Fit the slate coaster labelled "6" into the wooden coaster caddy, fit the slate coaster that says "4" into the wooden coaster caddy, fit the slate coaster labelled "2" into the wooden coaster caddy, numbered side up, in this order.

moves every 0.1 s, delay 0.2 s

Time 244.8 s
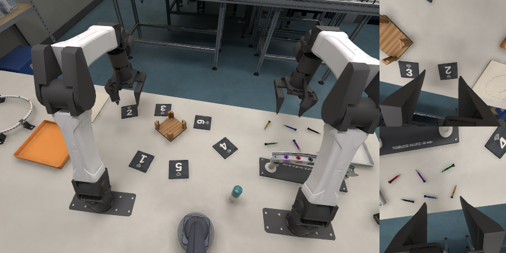C553 R591633361499600497401500510075 L444636376500600497401500510075

hold
L504500500500503500500
L511500500501508499500
L518500501501513498500
L525500501502517498500
L530500500502519498500
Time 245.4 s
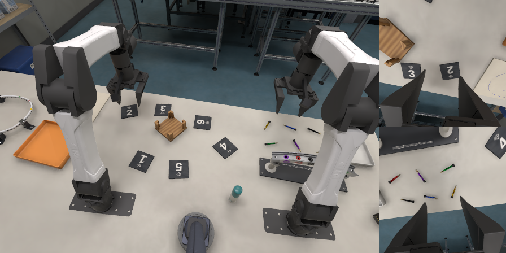C553 R591633361499600497401500510075 L447636376501600498402501519075

L531500500502520498500
L531500500501520498500
L530501500501520498500
L530502500501520497500
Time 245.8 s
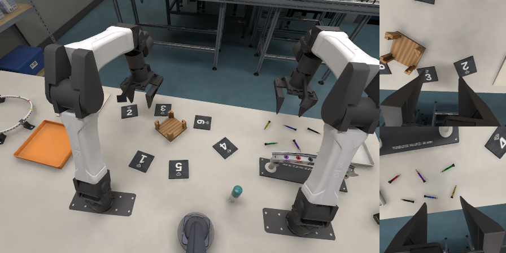C553 R591633361499600497401500510075 L459636376503600500411503545075

L531501499501520497500
L531501499502520498500
L531501499502520498500
L531501498501520498500
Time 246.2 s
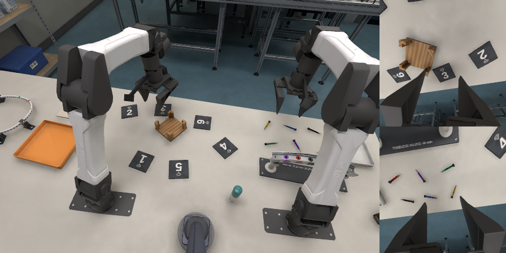C553 R591633361499600497401500510075 L471636375506600500426505567075

L531501499501520498500
L531503499501520498500
L530505499501520498500
L530507499501520497500
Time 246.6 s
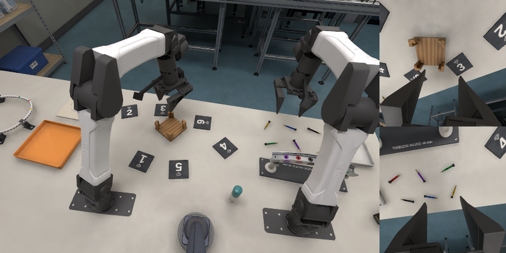C553 R591633361499600497401500510075 L482637375509600500447505585075

L531509500501520497500
L531512500502520498500
L531516500502520498500
L531520498501520498500
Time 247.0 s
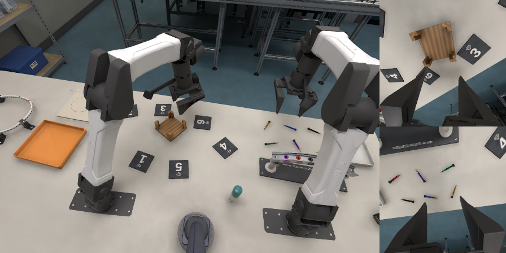C553 R591633361499600497401500510075 L494640375512599499471505596075

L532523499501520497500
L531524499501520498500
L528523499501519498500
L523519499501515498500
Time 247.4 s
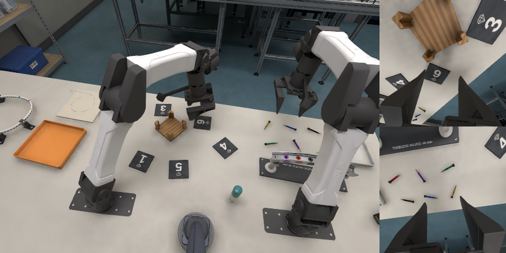C553 R591633361499600497401500510075 L506648374515599497498503600075

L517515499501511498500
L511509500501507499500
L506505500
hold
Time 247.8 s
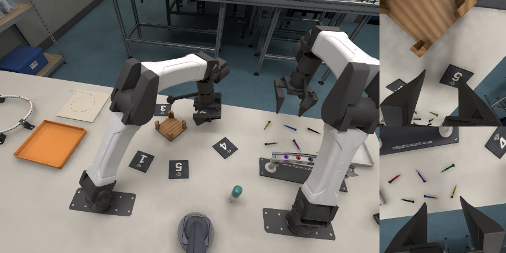C553 R591633361499600497401500510075 L513653374516599496514502599075

hold
L501502501
L502502505499502498500
L503501510498504496500
L506501518497506494500
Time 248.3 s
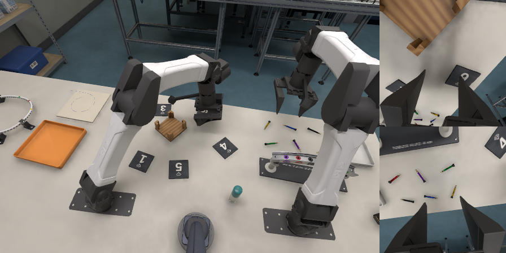C553 R591633361499600497401500510075 L513654374516599496515502599075

L509501524497508492500
L511501525497509491500
L509501521498509492500
L507501516498507493500
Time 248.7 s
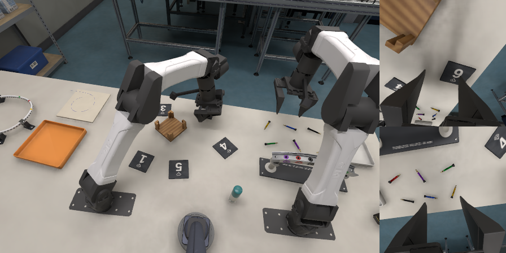C553 R591633361499600497401500510075 L516654381525596491524503597075

L504501511498504495500
hold
L501502503500501499500
hold
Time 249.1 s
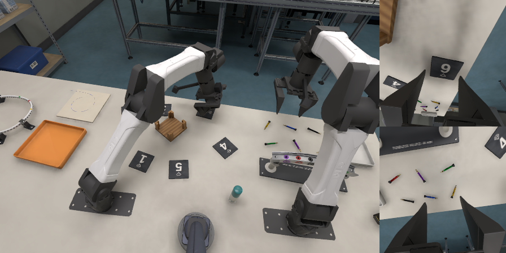C553 R591633361499600497401500510075 L518653387532594486532503595075

hold
L501506501500500500500
L502510501
L500512501500500500500
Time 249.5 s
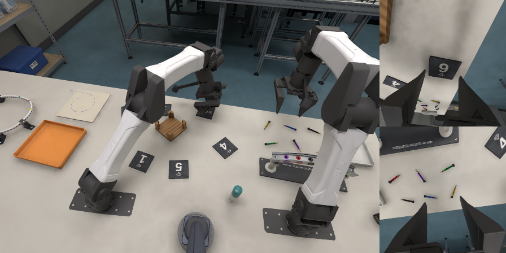C553 R591633361499600497401500510075 L519653387532594486533503594075

L499512500
L499509500
L500504500500500500488
hold
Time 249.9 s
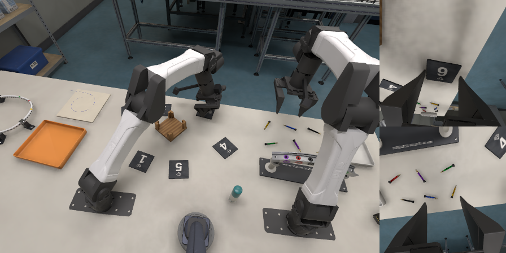C553 R591633361499600497401500510075 L519658387532594486533503594075

hold
hold
L500501500500500500492
hold
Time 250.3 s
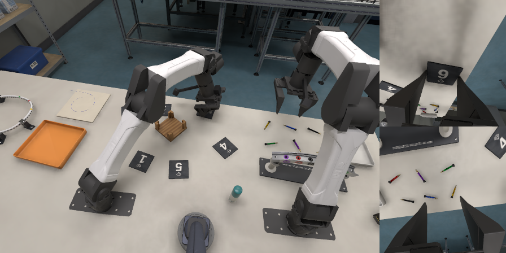C553 R591633361499600497401500510075 L519658388532594487533502594069

hold
L497491498500501500500
L492479495500503499500
L484466489500506498500
L476458485501508496500
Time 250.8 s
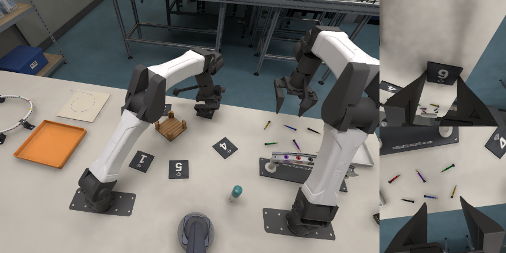C553 R591633361499600497401500510075 L518656387532594486534503594069

L467459481501510494500
L462466478501513493500
L458481475501515493500
L456494472501515494500
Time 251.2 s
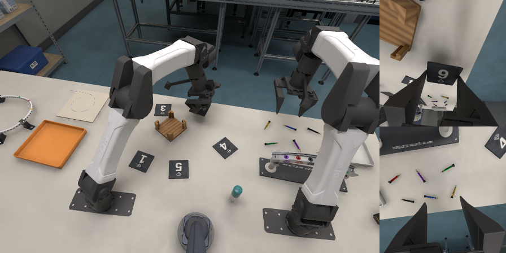C553 R591633361499600497401500510075 L507643381535592482545500590069

L457503471500514494500
L462505475500513494500
L472504481500510495500
L481503486500507496500
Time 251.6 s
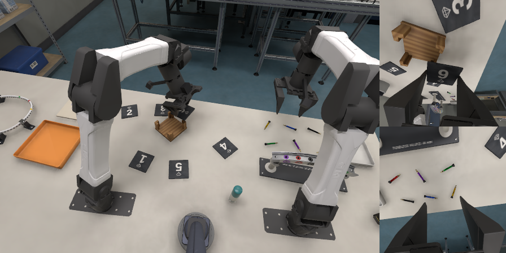C553 R591633361499600497401500510075 L491642371538589476561495579069

L490501492
hold
hold
hold
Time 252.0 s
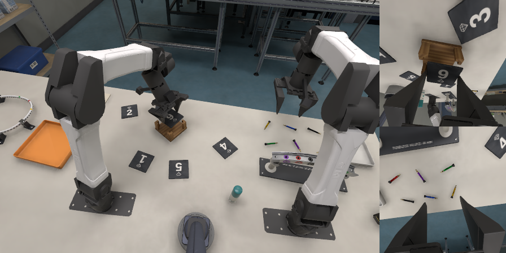C553 R591633361499600497401500510075 L484643366539588472567494574069

L501503499501500499500
L500507497
L498507496
L497502497500500500500
L499500497497501503500
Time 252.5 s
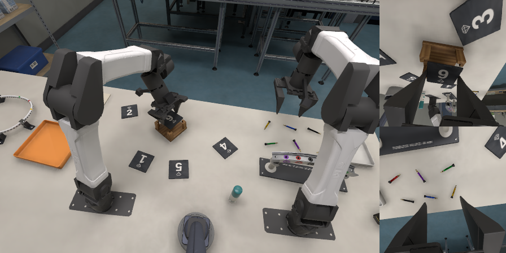C553 R591633361499600497401500510075 L483646365539588473567493574069

L501501498494502506500
L498502503495501505500
L496503506499500503500
L500504503505500505500
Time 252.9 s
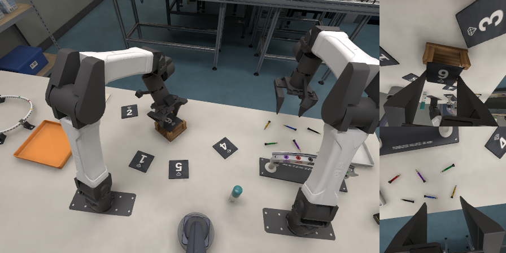C553 R591633361499600497401500510075 L483647364534588467568501573069

L503505501509499509500
L501504500507499508500
hold
hold
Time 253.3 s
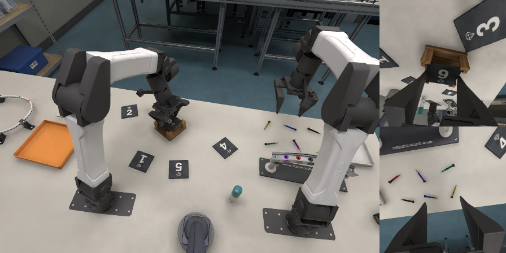C553 R591633361499600497401500510075 L482649365526593473568502573069

hold
L500508500
L499517501
L499519500
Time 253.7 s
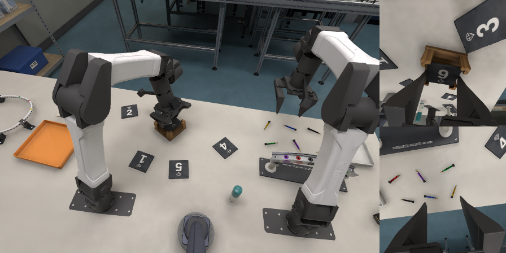C553 R591633361499600497401500510075 L482650365525593474568502574069

L500514500
L499508500
L498505500499500501510
hold
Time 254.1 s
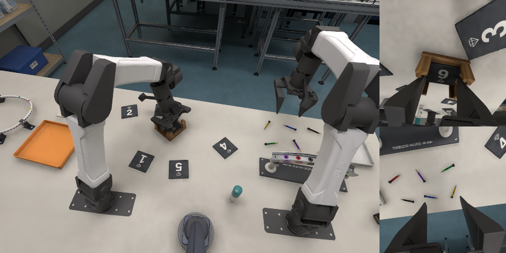C553 R591633361499600497401500510075 L482656365525593475568502574069

hold
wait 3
L499491501500500500500
L500477501
L507465499501501500500
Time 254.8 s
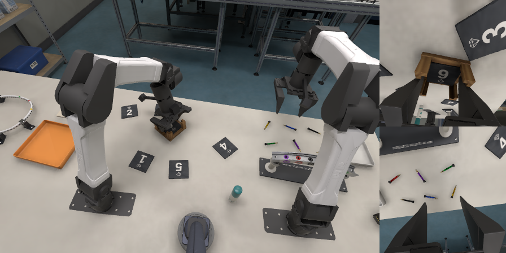C553 R591633361499600497401500510075 L482655365525593474568503574075

L515461496503501501500
L530473490504502502500
L542490484503504503500
L549502479503505503500
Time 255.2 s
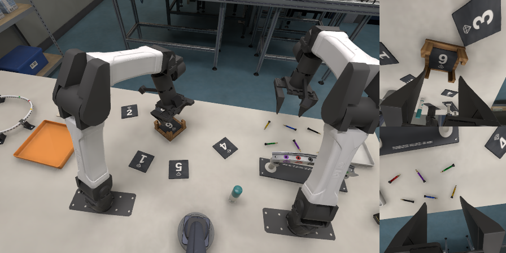C553 R591633361499600497401500510075 L488643364523594476569502573075

L549507479503504503500
L549509479504504504500
L549511479504504504500
L549513478504504504500
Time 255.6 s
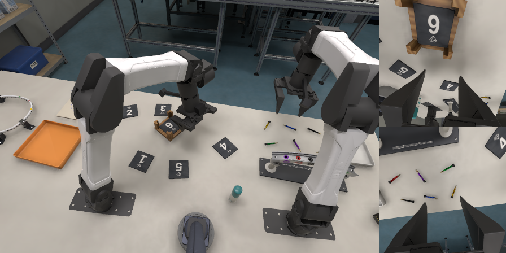C553 R591633361499600497401500510075 L507644356518596479573502568075

L547514479503504504500
L543515480503504503500
L538516482502503503500
L527514486501502503500
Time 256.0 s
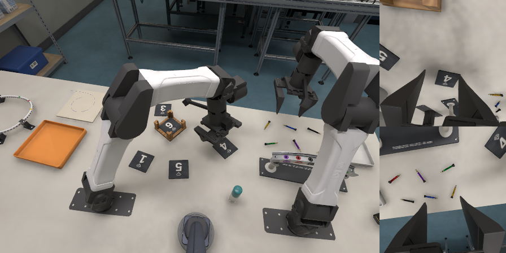C553 R591633361499600497401500510075 L525649348512598483577501564075

L519510490501502502500
L510506494
hold
hold
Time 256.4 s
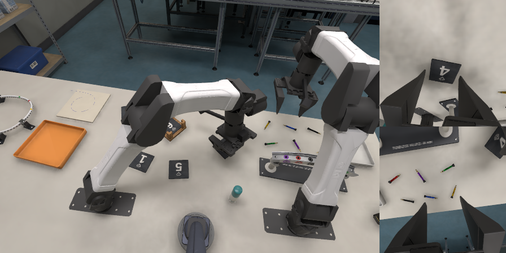C553 R591633361499600497401500510075 L534653344510598484578502562075

hold
L500507501
L500513502
L500514501
L499512500
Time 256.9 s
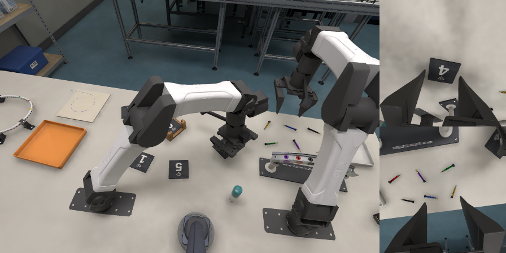C553 R591633361499600497401500510075 L534655344510598484578502562075

L499509500
L499507501
hold
hold
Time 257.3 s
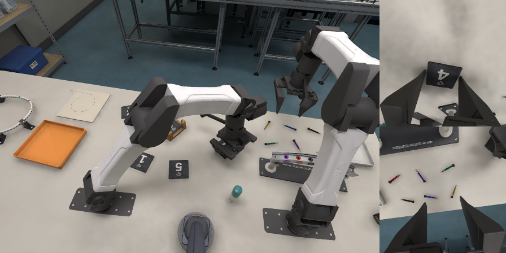C553 R591633361499600497401500510075 L534658344510598484578502562075

L499504501500500501488
hold
hold
hold
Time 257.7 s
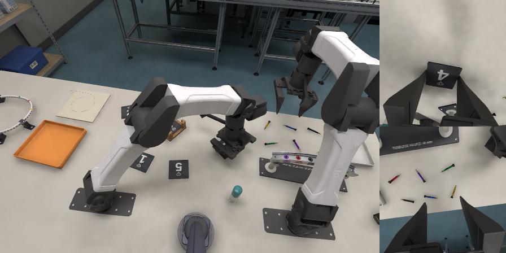C553 R591633361499600497401500510075 L534658344510598484578502562069

L500504501500500501492
hold
hold
L493493504500500500500
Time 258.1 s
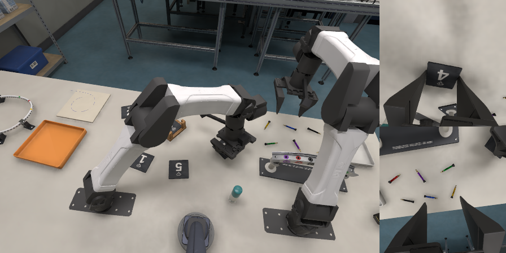C553 R591633361499600497401500510075 L534658344509598484578503562069

L486483508500500499500
L474474514500499497500
L464470519500497495500
L456470520500496495500
L454472519499496495500
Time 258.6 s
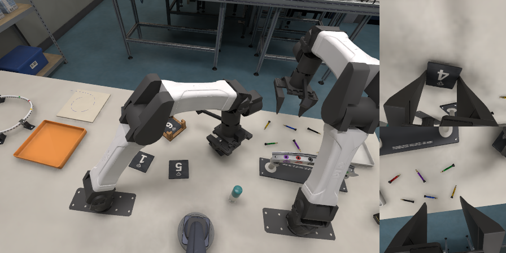C553 R591633361499600497401500510075 L527652347511598483578502563069

L453477518499496496500
L451481519499496496500
L450487519499496496500
L450492520499496495500
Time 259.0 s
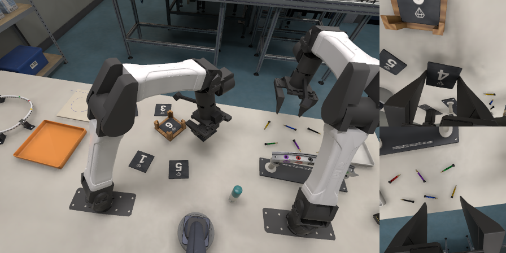C553 R591633361499600497401500510075 L509643356518597483574498568069

L454498520499496495500
L459503518499496495500
L470506514500497496500
L479506509500498497500
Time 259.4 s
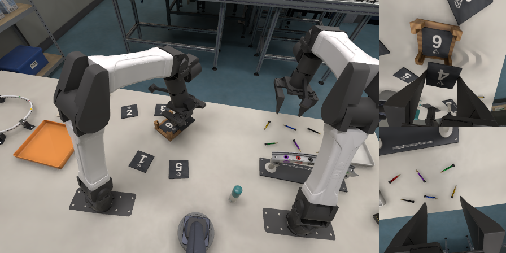C553 R591633361499600497401500510075 L490641364524596483569495572069

L489503505
hold
hold
hold
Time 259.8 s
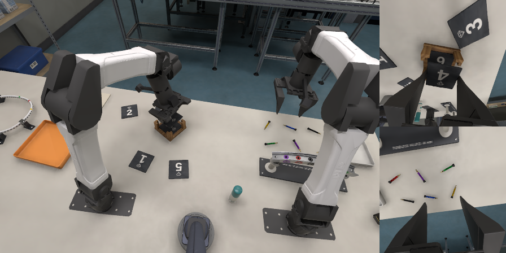C553 R591633361499600497401500510075 L482644367527595483567494574069

L502503499501500499500
L501507497501499499500
L499506496
L498501496500500500500
L500500498497502503500
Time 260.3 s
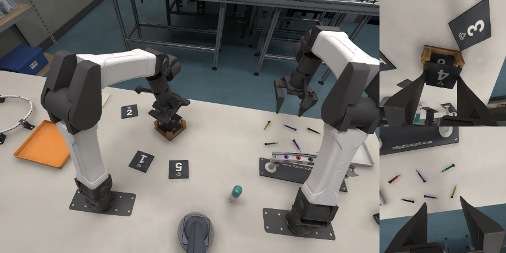C553 R591633361499600497401500510075 L482647366527595483567494574069

L501501499494502506500
L498502502495501505500
L496502504499501503500
L500503502505500505500
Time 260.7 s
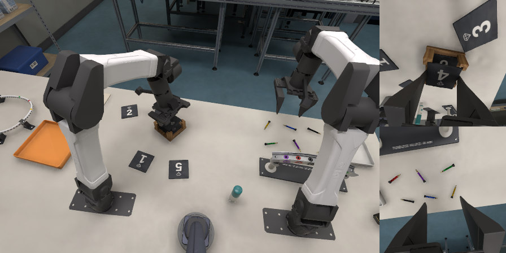C553 R591633361499600497401500510075 L481647366522595478568502574069

L502505501509499509500
L501504501508499507500
hold
hold
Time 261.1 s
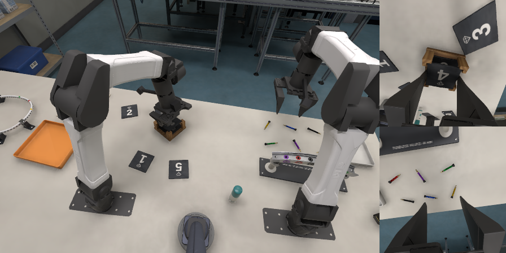C553 R591633361499600497401500510075 L481649366514598484567503574069

L500498500501500500500
L500499500
L500505500500500500500
L501512500
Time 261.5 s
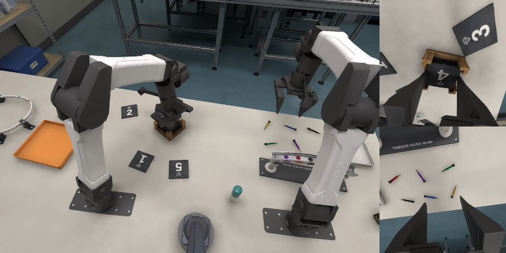C553 R591633361499600497401500510075 L481650366512598485567503574069

L501514500500501501500
L500513500
L500509500
L500506499500500500510
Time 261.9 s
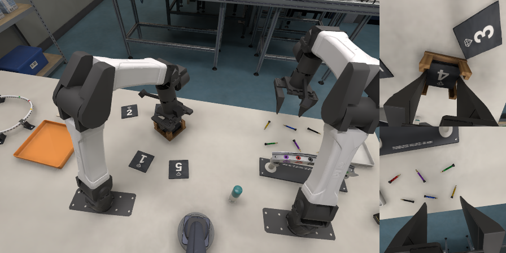C553 R591633361499600497401500510075 L481654366511598485568503574069

hold
hold
hold
L500488500
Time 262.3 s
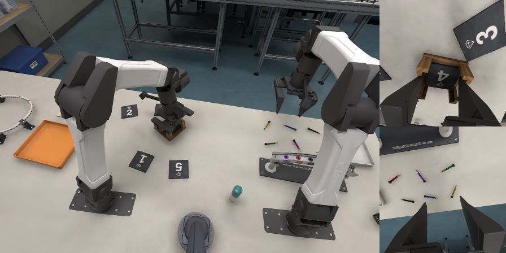C553 R591633361499600497401500510075 L481656366512598486568503574075

L499474501500499500500
L495464504501496499500
L487464507501492499500
L477477511501486500500
L472492512501483500500
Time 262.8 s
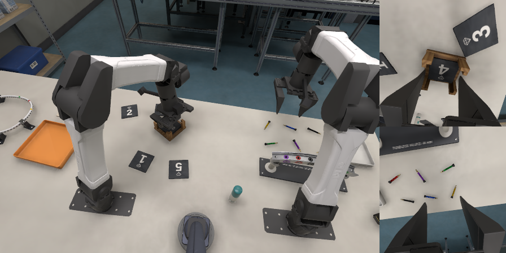C553 R591633361499600497401500510075 L480646367512598486565503576075

L470501512500482500500
L470503512500481500500
L470504513500481500500
L470506512499481500500
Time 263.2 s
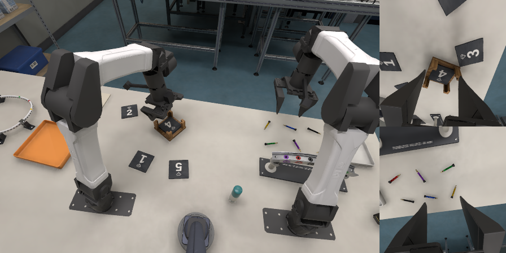C553 R591633361499600497401500510075 L469643372515598489546503589075

L469508512499481501500
L469510512499481501500
L469510513499481500500
L469510513500481500500
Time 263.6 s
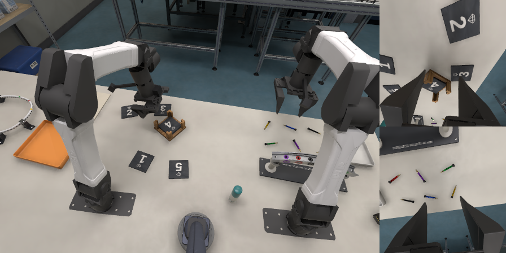C553 R591633361499600497401500510075 L457645377516598493522503598075

L469511514500481500500
L470511514500482500500
L471512513500483500500
L475512512500485500500
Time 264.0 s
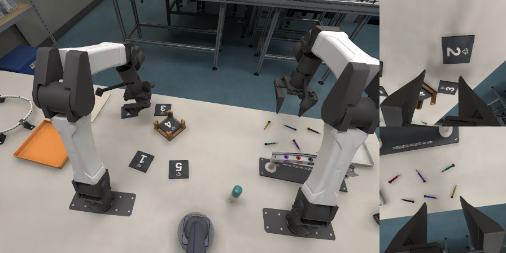C553 R591633361499600497401500510075 L445649382517598497497503600075

L481510509500488500500
L487508507500491500500
L492504504
hold
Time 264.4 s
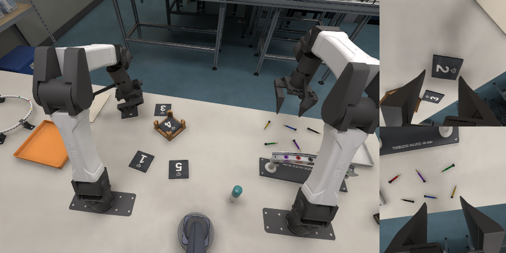C553 R591633361499600497401500510075 L436653386517599500478503598075

L499501501
hold
L499502501
L500507500
L500512499
L500513498
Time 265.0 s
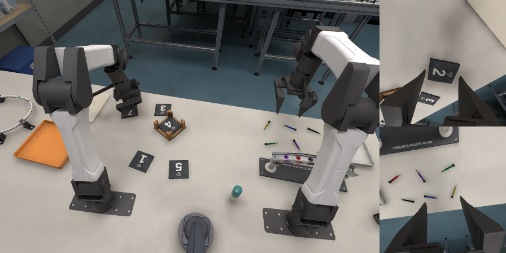C553 R591633361499600497401500510075 L435654386517598501476503597075

L500512499
L500509500499500500500
L500507499
hold
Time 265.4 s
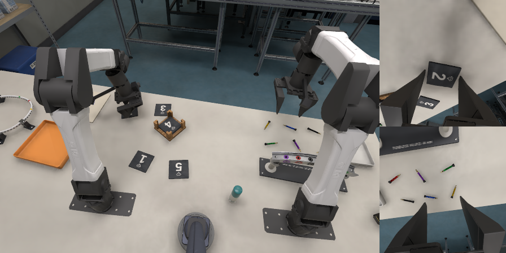C553 R591633361499600497401500510075 L435658386517598501476503597075

hold
L500503499499500501488
hold
hold
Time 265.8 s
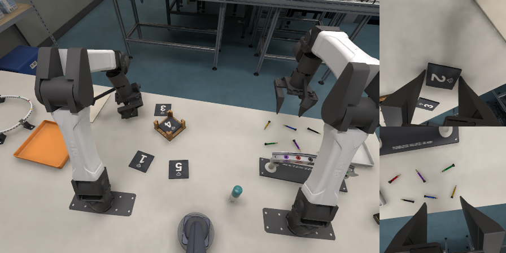C553 R591633361499600497401500510075 L435659386517599501476503597073

hold
hold
L500503499499500500492
hold
hold
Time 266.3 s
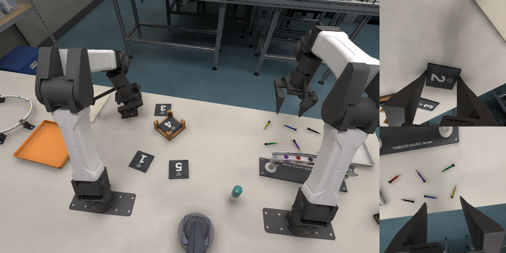C553 R591633361499600497401500510075 L435659386517599501476503597069

L506493497500499500500
L512482494501497500500
L524475489502492499500
L534472484504488499500
L540472481505485499500
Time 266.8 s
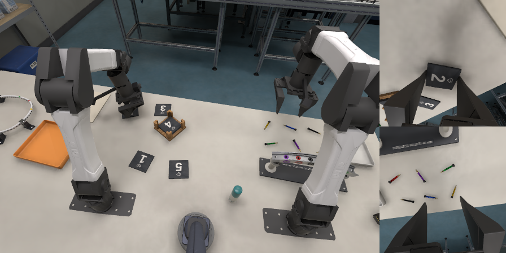C553 R591633361499600497401500510075 L438655385517599501473503596069

L541473479505484499500
L541477479504484499500
L542481478504484499500
L544486477504483499500
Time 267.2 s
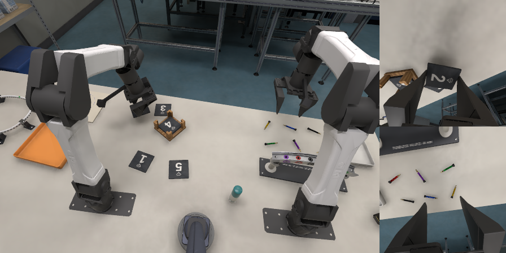C553 R591633361499600497401500510075 L454645377517598511454498589069

L545491477505483499500
L541498479505484499500
L536503481504486499500
L527506486503489499500
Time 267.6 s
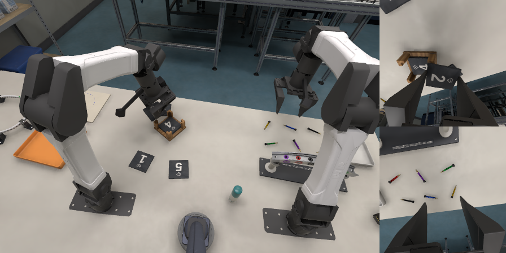C553 R591633361499600497401500510075 L471641369515597519436495576069

L518506491502493500500
L510504495
hold
hold
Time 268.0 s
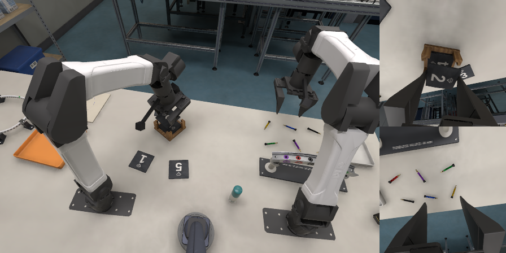C553 R591633361499600497401500510075 L481644363513596524426493567069

hold
L499508502
L499513502
L502512499499500501500
L504505498499500500500
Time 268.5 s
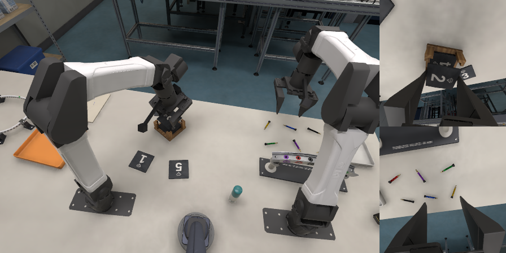C553 R591633361499600497401500510075 L481645363513596524426493567069

L502502500497500496500
L500502501495501493500
L500502499496502494500
L498501498498501498500
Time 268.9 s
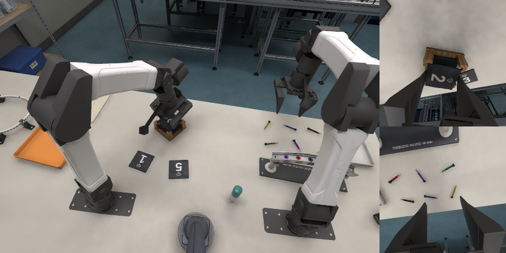C553 R591633361499600497401500510075 L481648363515597521426497567069

L498503498495501504500
L499504500491500508500
L499504501492500507500
L499503499496500504500
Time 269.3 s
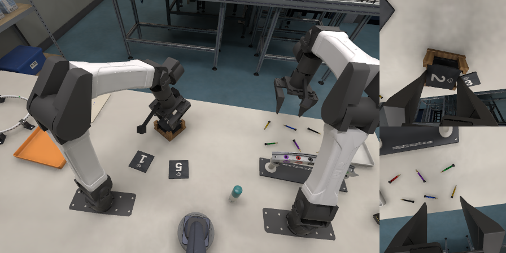C553 R591633361499600497401500510075 L481648362515598515427501568069

L500500499
hold
L501500501
L502505500
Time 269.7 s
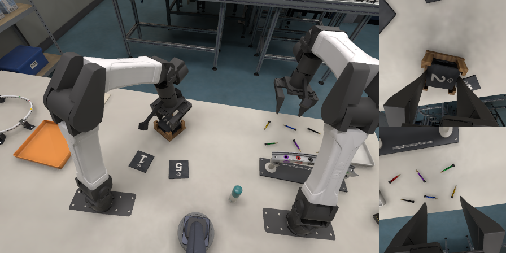C553 R591633361499600497401500510075 L480650362510599509427501568069

L503510500
L502512500
L500511500
L500508500
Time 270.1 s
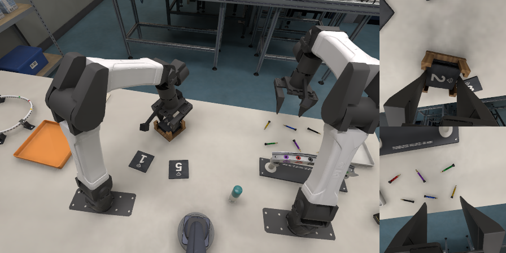C553 R591633361499600497401500510075 L481652362510599509427501568069

L501505499500500500510
L500503500
hold
hold
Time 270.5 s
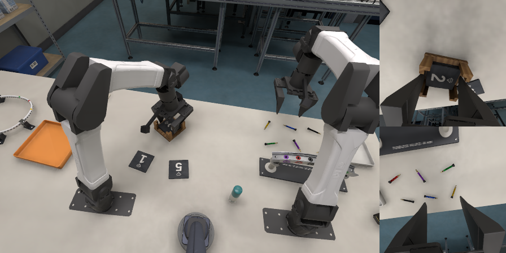C553 R591633361499600497401500510075 L481654362511599509427501568075

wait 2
L500492500
L500480500
L500467499501501500500
L498459497
L494456492
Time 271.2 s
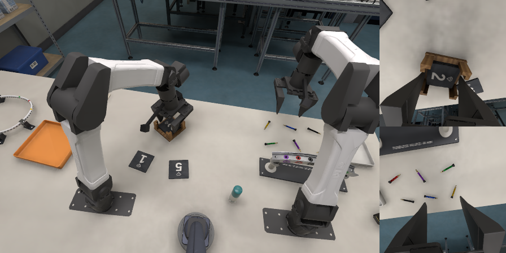C553 R591633361499600497401500510075 L481650362510599509427501568075

L491459487
L490468486
L492476489
L496487494
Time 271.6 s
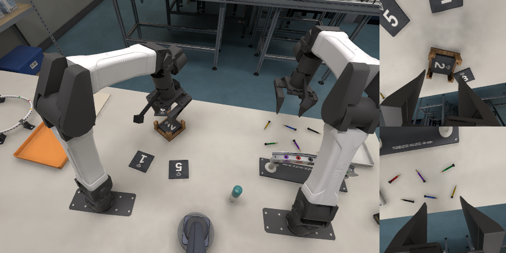C553 R591633361499600497401500510075 L478634359510599510427501568075

hold
hold
hold
hold
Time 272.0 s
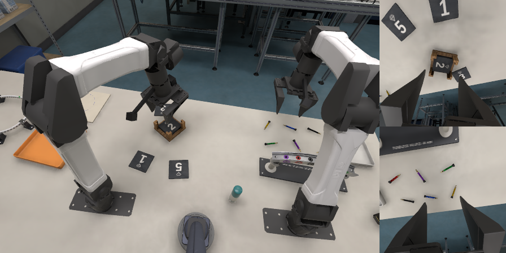C553 R591633361499600497401500510075 L477631356510599509427501568075

hold
hold
hold
hold
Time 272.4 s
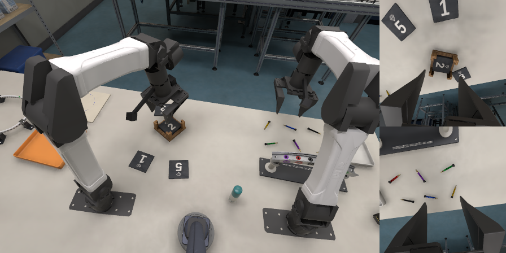C553 R591633361499600497401500510075 L476631356510599509427501568075

hold
hold
hold
hold
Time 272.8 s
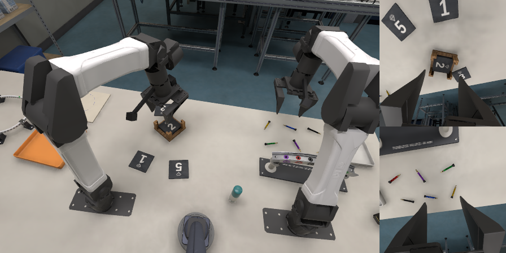C553 R591633361499600497401500510075 L476631356510599509427501568075

done
